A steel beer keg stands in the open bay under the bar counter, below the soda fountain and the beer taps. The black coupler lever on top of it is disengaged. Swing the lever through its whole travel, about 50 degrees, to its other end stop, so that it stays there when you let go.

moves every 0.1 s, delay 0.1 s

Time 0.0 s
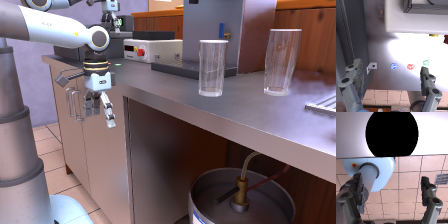C520 R451565409500600500564500423104e393484360 L432509544499600500564500423104e374476497

hold
R500500500501500499500 L499499498502500498500
R500500500503500497500 L498499495505500494500
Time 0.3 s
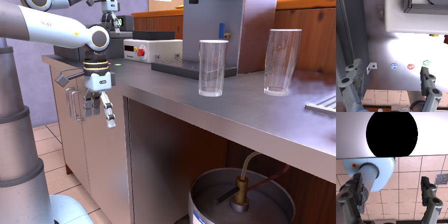C520 R451565409500600500564500423104e393484360 L432509544499600500564500423104e374476497

R500499500504500496500 L490500487508500490500
R500499500503500495500 L480501478510500487500
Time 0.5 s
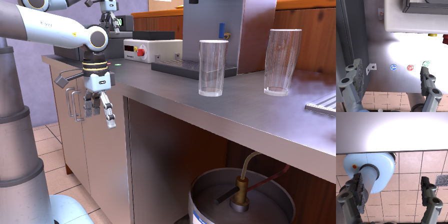C520 R451565409503600503564500423104e392483359 L431509543505600504564500423104e372478495

R500499500502500496500 L469501470510500487500
L461500464508500490500
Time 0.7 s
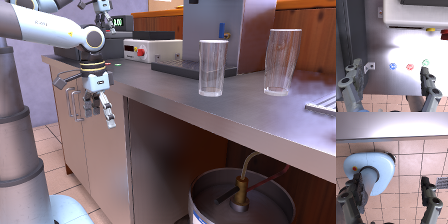C520 R451564409506600505564500423104e391483358 L427509538514598511564500423104e365482488

R500500500 L455501461504500495500
L453502460
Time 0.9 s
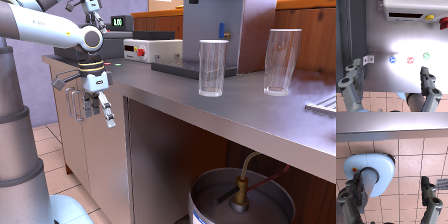C520 R451564409507600505564500423104e390482358 L418509531520597516564500423104e355486478

L452503462
L451504462498500502500
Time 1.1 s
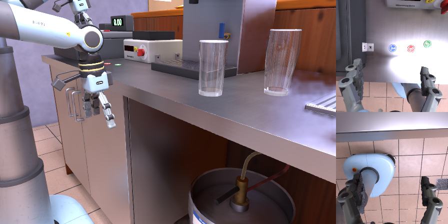C520 R451565409507600505564500423104e390482358 L409509523521596517564500423104e346488469

L451506462497500504500
L450508463496500506500
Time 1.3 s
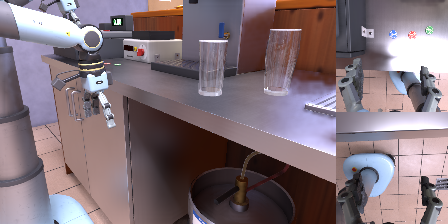C520 R451565409507600505564500423104e390482358 L399509515520597516564500423104e337488461

L451512464495500507500
L451517465494500507500
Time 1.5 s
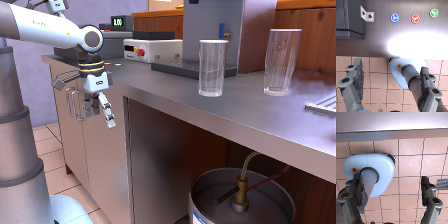C520 R451565409507600505564500423104e390482358 L390511508516598514564500423104e328486454

L459521471494500506500
L470522479496500505500
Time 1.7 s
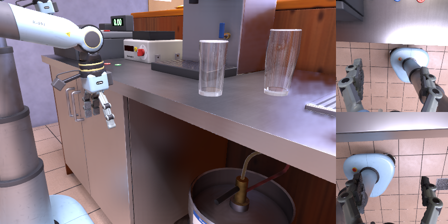C520 R451565409507600505564500423104e390482358 L380515501512599510564500423104e319483448

L484517488497500503500
L494509494
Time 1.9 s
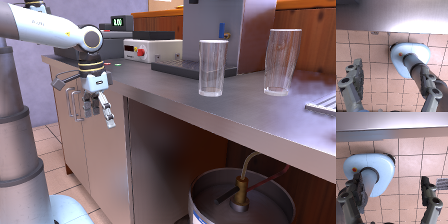C520 R451564409507600505564500423104e390482358 L375519498509599508564500423104e311480445

L499502499
hold
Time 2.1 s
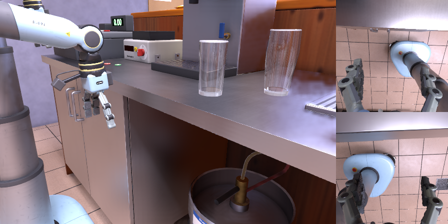C520 R451564409507600505564500423104e390482358 L374520497509599507564500423104e310479444

hold
hold
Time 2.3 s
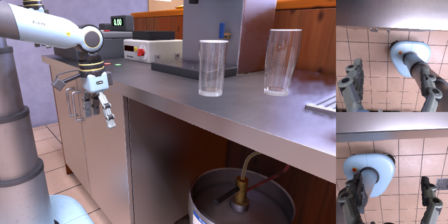C520 R451564409507600505564500423104e390482358 L374520497509599506564499423104e309479444

R500502500 L500502500
R500506500e500506500 L500505500e502506499
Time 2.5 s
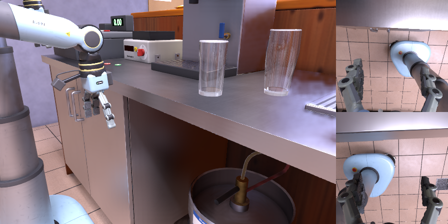C520 R451564409507600505564500423104e390482358 L374520497508599506564499423104e309479444

R500510500e500511499 L500510500e502511499
R500513500e500515499 L500514500e502516499
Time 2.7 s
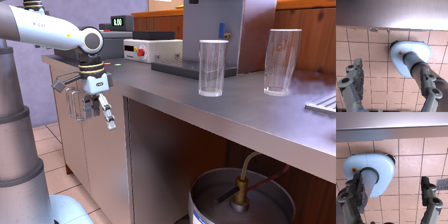C520 R451566409507600505564500423104e390483358 L374522497508599506564500423104e309479444

R500516500e500518499 L500517500e501518500
R500521500e500521500 L500521500e501521500
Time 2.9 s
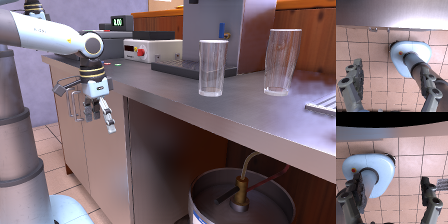C520 R451569409507600505564500423104e390486358 L374525497508599506564500423104e310482444

R500525500e501523500 L500524500e501522499
R500528500e502523501 L500527500e500522499
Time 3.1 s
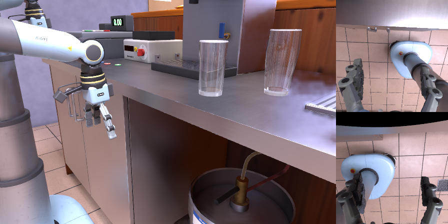C520 R451574409507600505564500423104e390490358 L374529497508599506564500423104e310487444

R500527500e501523500 L500526500e500522499
R500524500e501523500 L499525500e500522500
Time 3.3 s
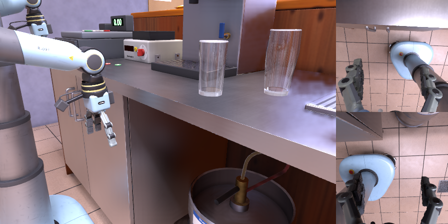C520 R451580409507600505564500423104e390495358 L374535497508599506564500423104e310491443

R500522500e500522499 L499523500e501522500
R500522500e500522500 L499522500e501522500
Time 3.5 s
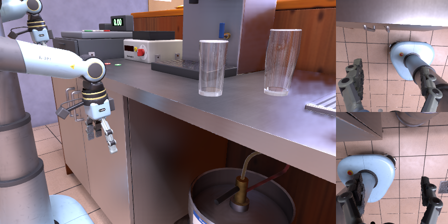C520 R451584409507600505564500423104e390499358 L374540497508599506564500423104e310495443

R499522500e500522500 L500522500500500500500e501522500
R500523500e500522500 L500523500e501522500
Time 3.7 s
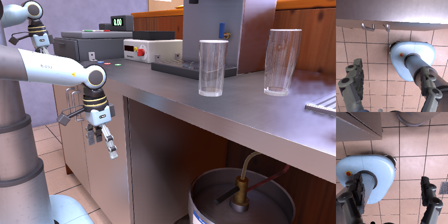C520 R451589409507600505564500423104e390504358 L374544497508599506564500423104e309500443

R500522500e500522500 L500522500e501522500
R500523500e501522500 L500522500e501522500
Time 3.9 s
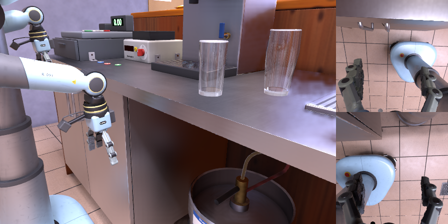C520 R451592409507600505564500423104e390508358 L374548497508599506564500423104e309504443

R499521500e500522500 L500522500e501522500
R499523500e500522500 L500523500e501522500
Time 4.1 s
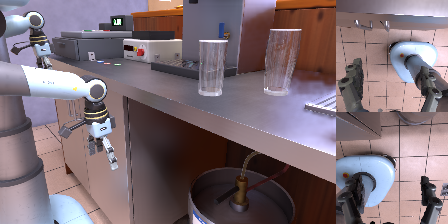C520 R451597409507600505564500423104e390513358 L374552497508599506564500423104e309509443

R500522500e501522500 L500522500e501522500
R500524500e501522500 L500523500e500521500
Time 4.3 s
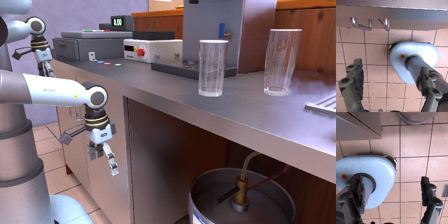C520 R451603409507600505564500423104e390517358 L374558497508599506564500423104e309513443

R500522500e501522500 L500523500e500521500
R500522500e501522500 L499522500e500521500
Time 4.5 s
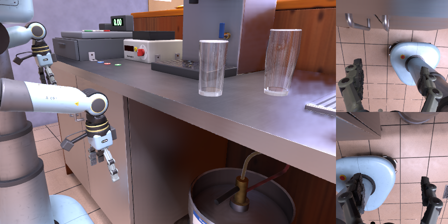C520 R451606409507600505564500423104e390521358 L374562497508599506564500423104e309517443

R500522500e501522500 L499522500e501521500
R500522500e501522500 L500522500e501521500
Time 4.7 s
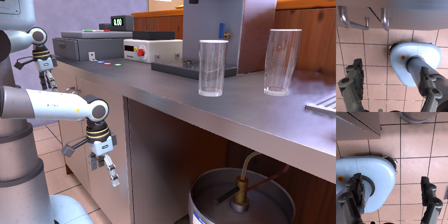C520 R451612409507600505564500423104e390526358 L374567497508599506564500423104e309522443

R499521499e500521499 L500522500e501521500
R499522500e501521500 L500522500500500500500e501521500
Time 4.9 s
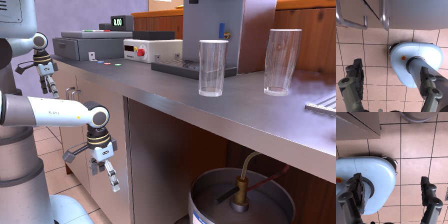C520 R451616409507600505564500423104e391530358 L374572497508599506564500423104e309526443

R499522500e501521500 L500521500e501521500
R500522500e501522500 L500522500e501521500
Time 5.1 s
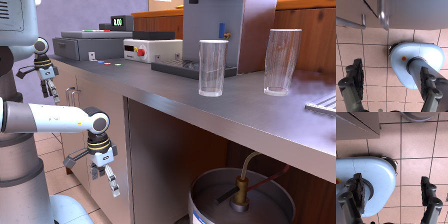C520 R451621409507600505564500423104e390534358 L374577497508599506564500423104e309530443

R500522500e501522500 L500522500e500521500
R500524500e502522500 L499524500e500521500
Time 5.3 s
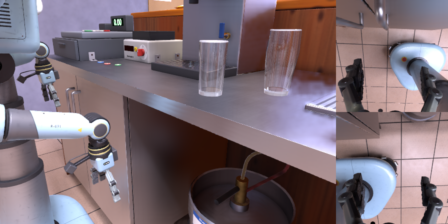C520 R451624409507600505564500423104e390539359 L374580497508599506564500423104e309534443

R500523500e501522500 L500523500e500521500
R500522499e501522500 L500523500e500521500
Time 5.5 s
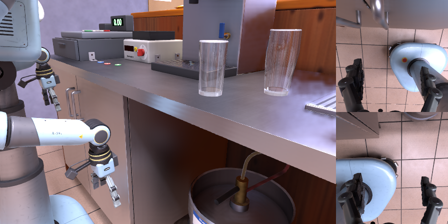C520 R451630409507600505564500423104e391543359 L374586497508599506564500423104e309538443

R500523500e501522500 L500523500e500521500
R500523500e501522500 L500523500e500521500
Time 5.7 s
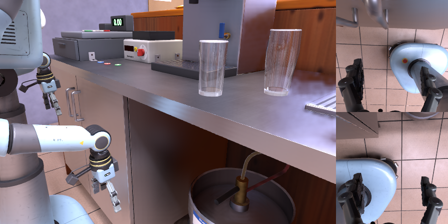C520 R451633409507600505564500423104e391548359 L374589497508599506564500423104e309543443

R500523501e501522501 L500523500e500521500
R500523500e501522500 L500523500e501520499
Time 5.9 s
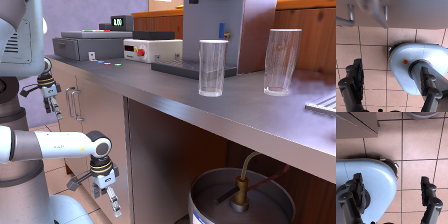C520 R451639408507600505564500423104e391552359 L374595497508599506564500423104e309547443

R500521501e501521500 L500521500e501520500
R500518500e500520499 L500518500e501520500
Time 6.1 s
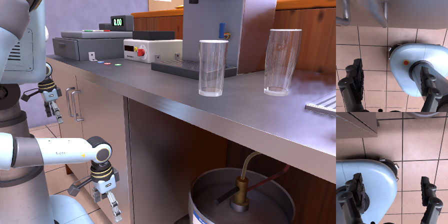C520 R451644409507600505564500423104e391556359 L374600497508599506564500423104e309551443

R501513501e500518499 L500514500e501518500
R501510500e500513499 L500510500e500512500
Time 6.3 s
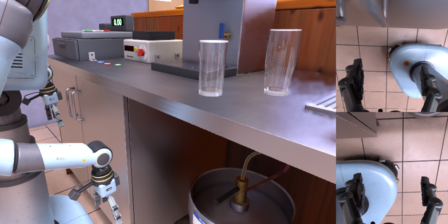C520 R451647409507600505564500423104e391560359 L374602497508599506564500423104e309555443

R501506501e501506500 L501505500e500506500
hold
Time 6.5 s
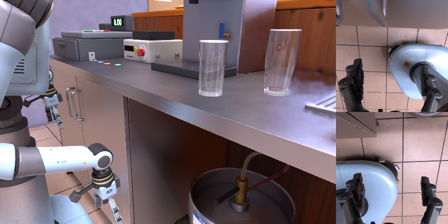C520 R451649409507600505564500423104e391563359 L374605497508599507564500423104e309558443

L500501500
hold
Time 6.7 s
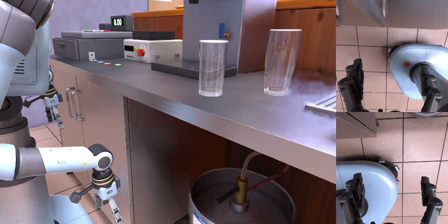C520 R451649409507600505564500423104e391564359 L374605497508599506564500423104e309558443

R500500500
hold
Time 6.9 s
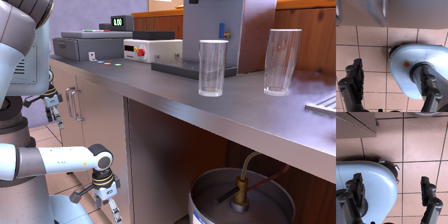C520 R451649409507600505564500423104e391564359 L374605497508599506564500423104e309558443

hold
hold
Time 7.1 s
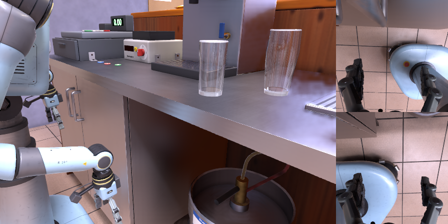C520 R451649409507600505564500423104e391564359 L374605497508599506564500423104e309558443

hold
hold
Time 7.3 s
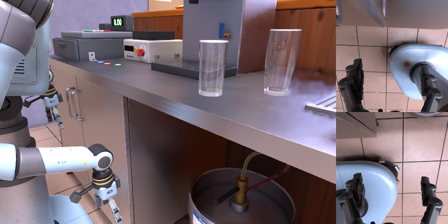C520 R451649409507600505564500423104e391564359 L374605497508599506564500423104e309558443

hold
hold
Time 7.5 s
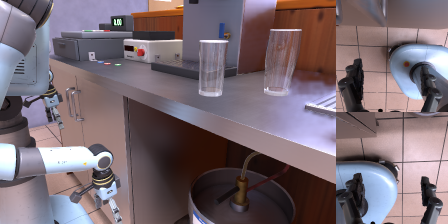C520 R451649409507600505564500423104e391564359 L374605497508599506564500423104e309558443

R513495497503500497500
R528489493506500494500
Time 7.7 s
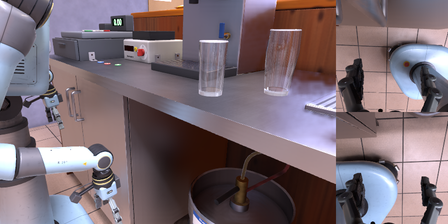C520 R451649409507600505564500423104e391564359 L374605497508599506564500423104e309558443

R544483490509500490500
R553480488510500488500
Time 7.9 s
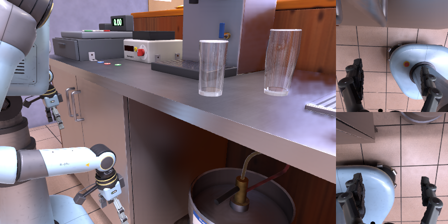C520 R458647407512599510564500423104e394564355 L374605497508599506564500423104e309558443

R558478488511500486500
R560478489511500486488
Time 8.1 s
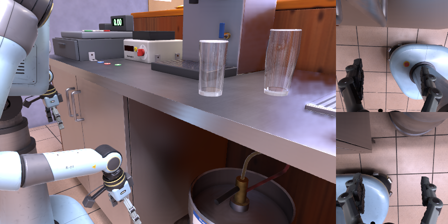C520 R469643405521596517564500423104e401563346 L374605497508599506564500423104e309558443

R560479490511500486500
R561480490511500486478
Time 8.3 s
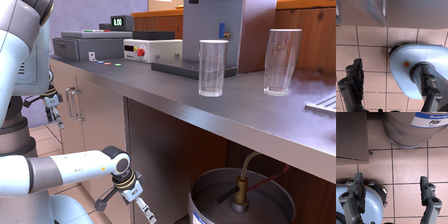C520 R481638403530592525564500423098e410560338 L374605497508599506564500423104e309558443

R561481492511500486500
R562482494511500486484
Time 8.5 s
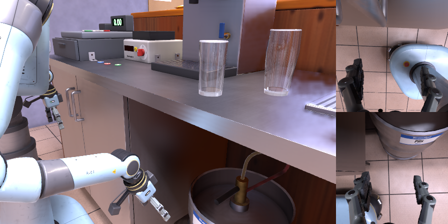C520 R493635401538587532564501423080e419557331 L374605497508599506564500423104e309558443

R562485497511500486500
R562488500511500486481
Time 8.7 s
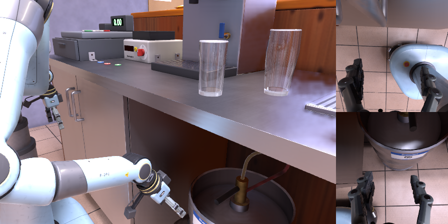C520 R505631401545580539564501423069e428554327 L374605497508599506564500423104e309558443

R562493505510500486500
R560498510509501487500
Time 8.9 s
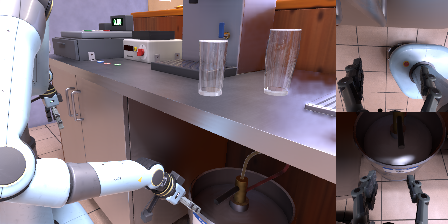C520 R515630401550575543564501424062e434553327 L374605497508599506564500423104e309558443

R547503513507501490500
R532506514505500493500
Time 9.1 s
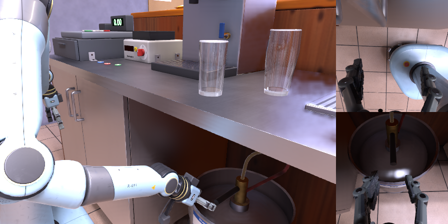C520 R529629403558565549564501423055e439555331 L374605497508599506564500423104e309558443

R516506509
R506504504
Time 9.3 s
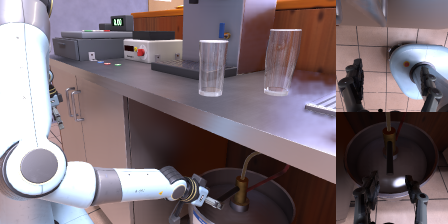C520 R534630405560562551564501423055e442559336 L374605497508599506564500423104e309558443

hold
hold
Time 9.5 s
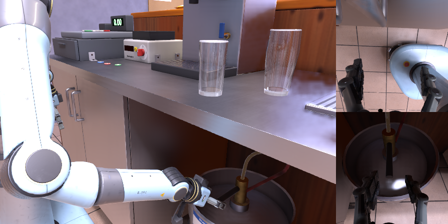C520 R536631406560561551565500424055e443560338 L374605497508599506564500423104e309558443

hold
hold
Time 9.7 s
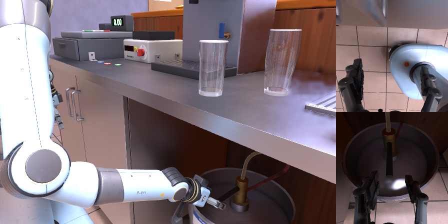C520 R536631406560561551564500424055e443560338 L374605497508599506564500423104e309558443

R504508507500501500491
R510516513500500500483
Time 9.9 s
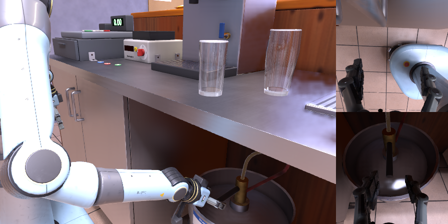C520 R535631406560561551564500424055e443560338 L374605497508599506564500423104e309558443

R514520517500500500500
R515518515500500500492
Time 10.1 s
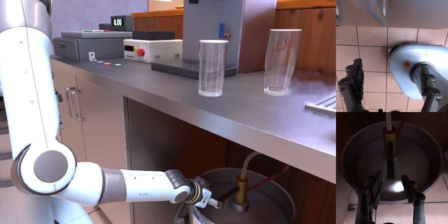C520 R538635410560561551564500424038e443562343 L374605497508599506564500423104e309558443

R512515512
R509510509
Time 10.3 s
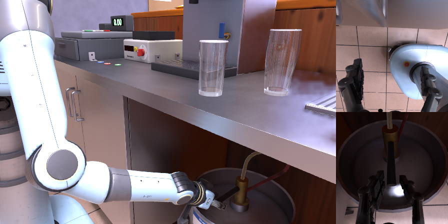C520 R540638412560561551564500423033e446564349 L374605497508599506564500423104e309558443

R505506504
hold
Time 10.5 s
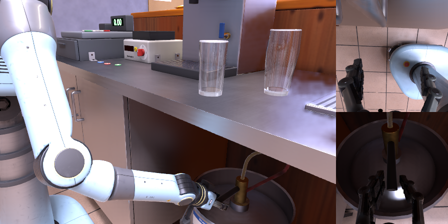C520 R542640414560561551564500423033e447566353 L374605497508599506564500423104e309558443

hold
R499500500500500500480
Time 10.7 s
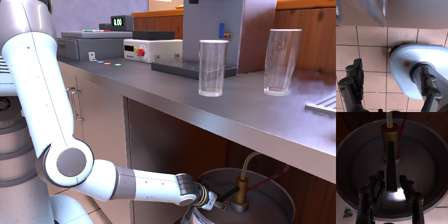C520 R543641415561561551564500423033e448566354 L374605497508599506564500423104e309558443

hold
hold
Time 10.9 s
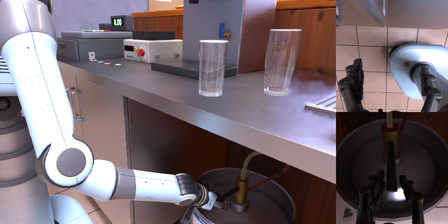C520 R543641415560561551564500423033e448566354 L374605497508599506564500423104e309558443

hold
hold
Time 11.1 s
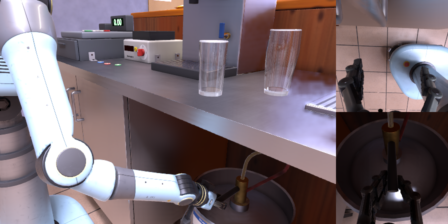C520 R543641415560561551565500424018e448566354 L374605497508599506564500423104e309558443

hold
R501498499500501500494
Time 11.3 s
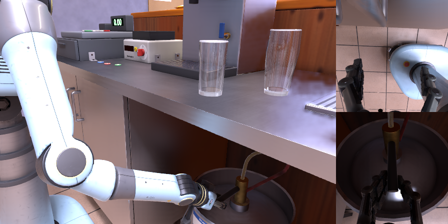C520 R543641415560561551565500424018e448566354 L374605497508599506564500423104e309558443

R501493499499501501500
R502485500498501502500
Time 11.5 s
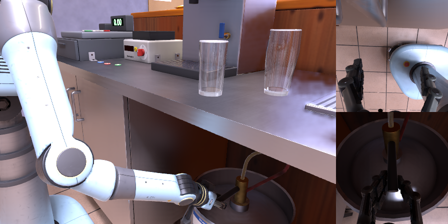C520 R543641415560562551565500424018e448566354 L374605497508599506564500423104e309558443

R504473502498501502500
R506462504499501501500
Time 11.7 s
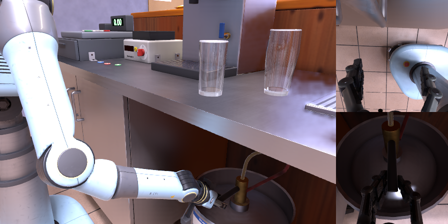C520 R542640415557566549565500424018e448565353 L375605497508599506564500423104e309558443

R511457508499501500500
R514458511499501500500
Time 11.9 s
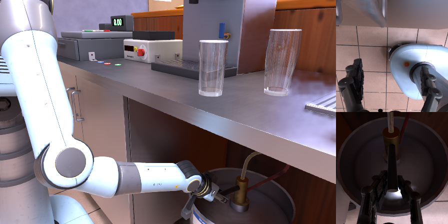C520 R543634415555569547565501424018e449564350 L375605497508599506564500423104e309558443

R518460514500501500500
R520464515500501500500
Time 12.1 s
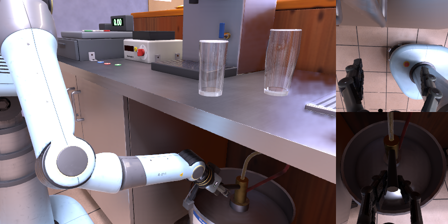C520 R544628416553572545564500424018e450563349 L374605497508599506564500423104e309558443

R521468516501500499500
R520474515501500498500
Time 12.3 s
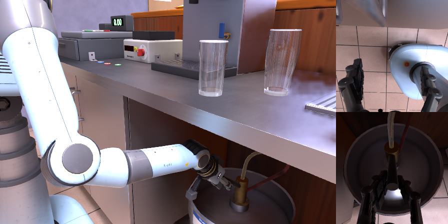C520 R546624418552574544564501423018e453562349 L374605497508599506564500423104e309558443

R518479514
R517482513
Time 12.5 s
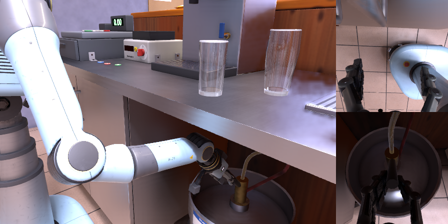C520 R549621420551575543564501423018e456562351 L374605497508599506564500423104e309558443

hold
hold
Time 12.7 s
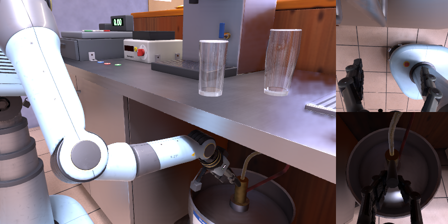C520 R549620420550575543564501423018e457562352 L374605497508599507564500423104e309558443

hold
R508492506503500495512
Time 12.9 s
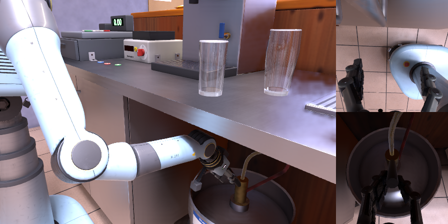C520 R549620420550575543564501423018e457562352 L374605497508599507564500423104e309558443

R504496503503500495518
R503497502
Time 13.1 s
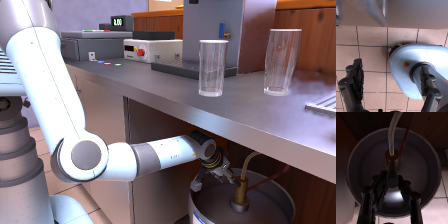C520 R549620420551575543564501424021e457561351 L374605497508599507564500423104e309558443

R503495501
hold
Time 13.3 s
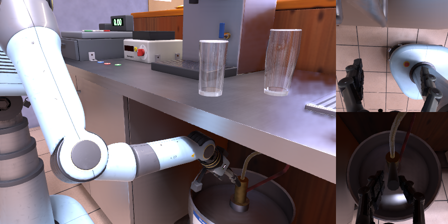C520 R550619421552573545565500424035e457562351 L374605497508599506564500423104e309558443

R497501497501500499540
R488500490501500499540
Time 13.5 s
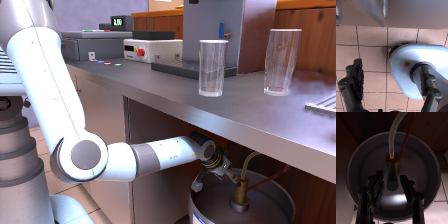C520 R550619421553572545564500424038e457561351 L374605497508599506564500423104e309558443

R477499481500500500540
R465498471499500500540
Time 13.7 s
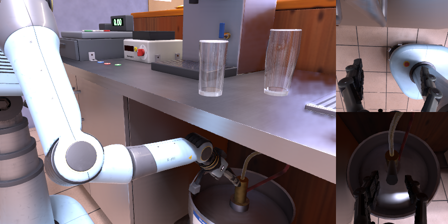C520 R547619418553572545564500423061e455561349 L374605497508599506564500423104e309558443

R459498467500500500537
R455499464
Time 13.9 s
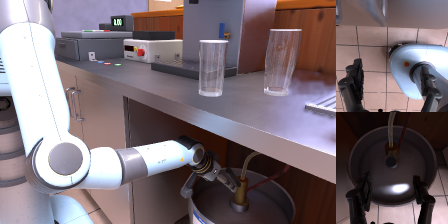C520 R540619412553572544564500423089e451558341 L374605497508599506564500423104e309558443

R455499465
R462499470
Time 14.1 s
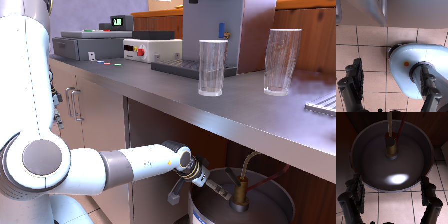C520 R531619405553572545564500423104e447553330 L374605497508599506564500423104e309558443

R472499478
R485499488
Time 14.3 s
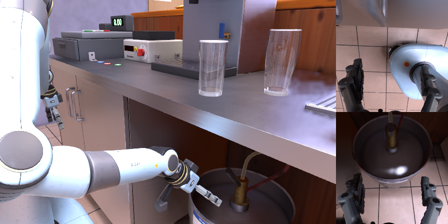C520 R523618399553572545564501423104e444546322 L374605497508599506564500423104e309558443

hold
hold
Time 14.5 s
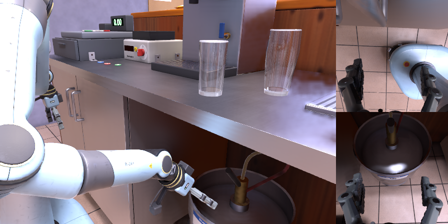C520 R521618397553572545564501423104e443542318 L374605497508599506564500423104e309558443

hold
hold
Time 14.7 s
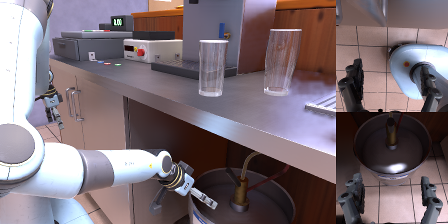C520 R521618397553572545564501423104e443542318 L374605497508599506564500423104e309558443

hold
hold
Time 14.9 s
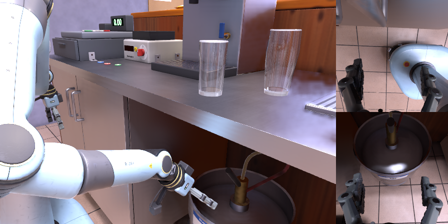C520 R521618397553572545564501423104e443542318 L374605497508599506564500423104e309558443

hold
hold
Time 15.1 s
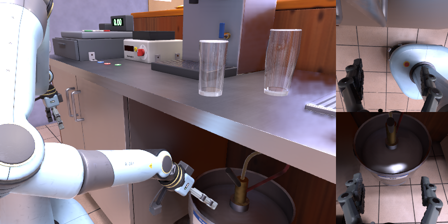C520 R521618397553572545564501423104e443542318 L374605497508599506564500423104e309558443

hold
hold
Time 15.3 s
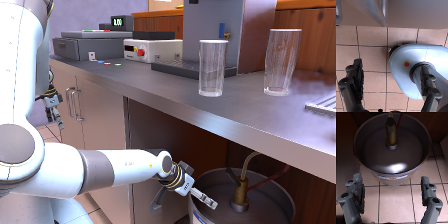C520 R521618397553572545564501423104e443542318 L374605497508599506564500423104e309558443

hold
hold
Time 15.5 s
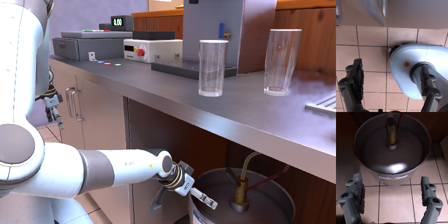C520 R521618397553572545564501423104e443542318 L374605497508599506564500423104e309558443

hold
hold
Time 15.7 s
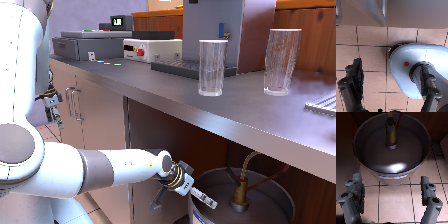C520 R521618397553572545564501423104e443542318 L374605497508599506564500423104e309558443

hold
hold
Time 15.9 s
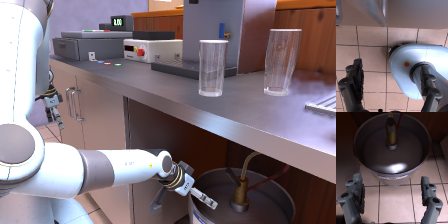C520 R521618397553572545564501423104e443542318 L374605497508599506564500423104e309558443

done
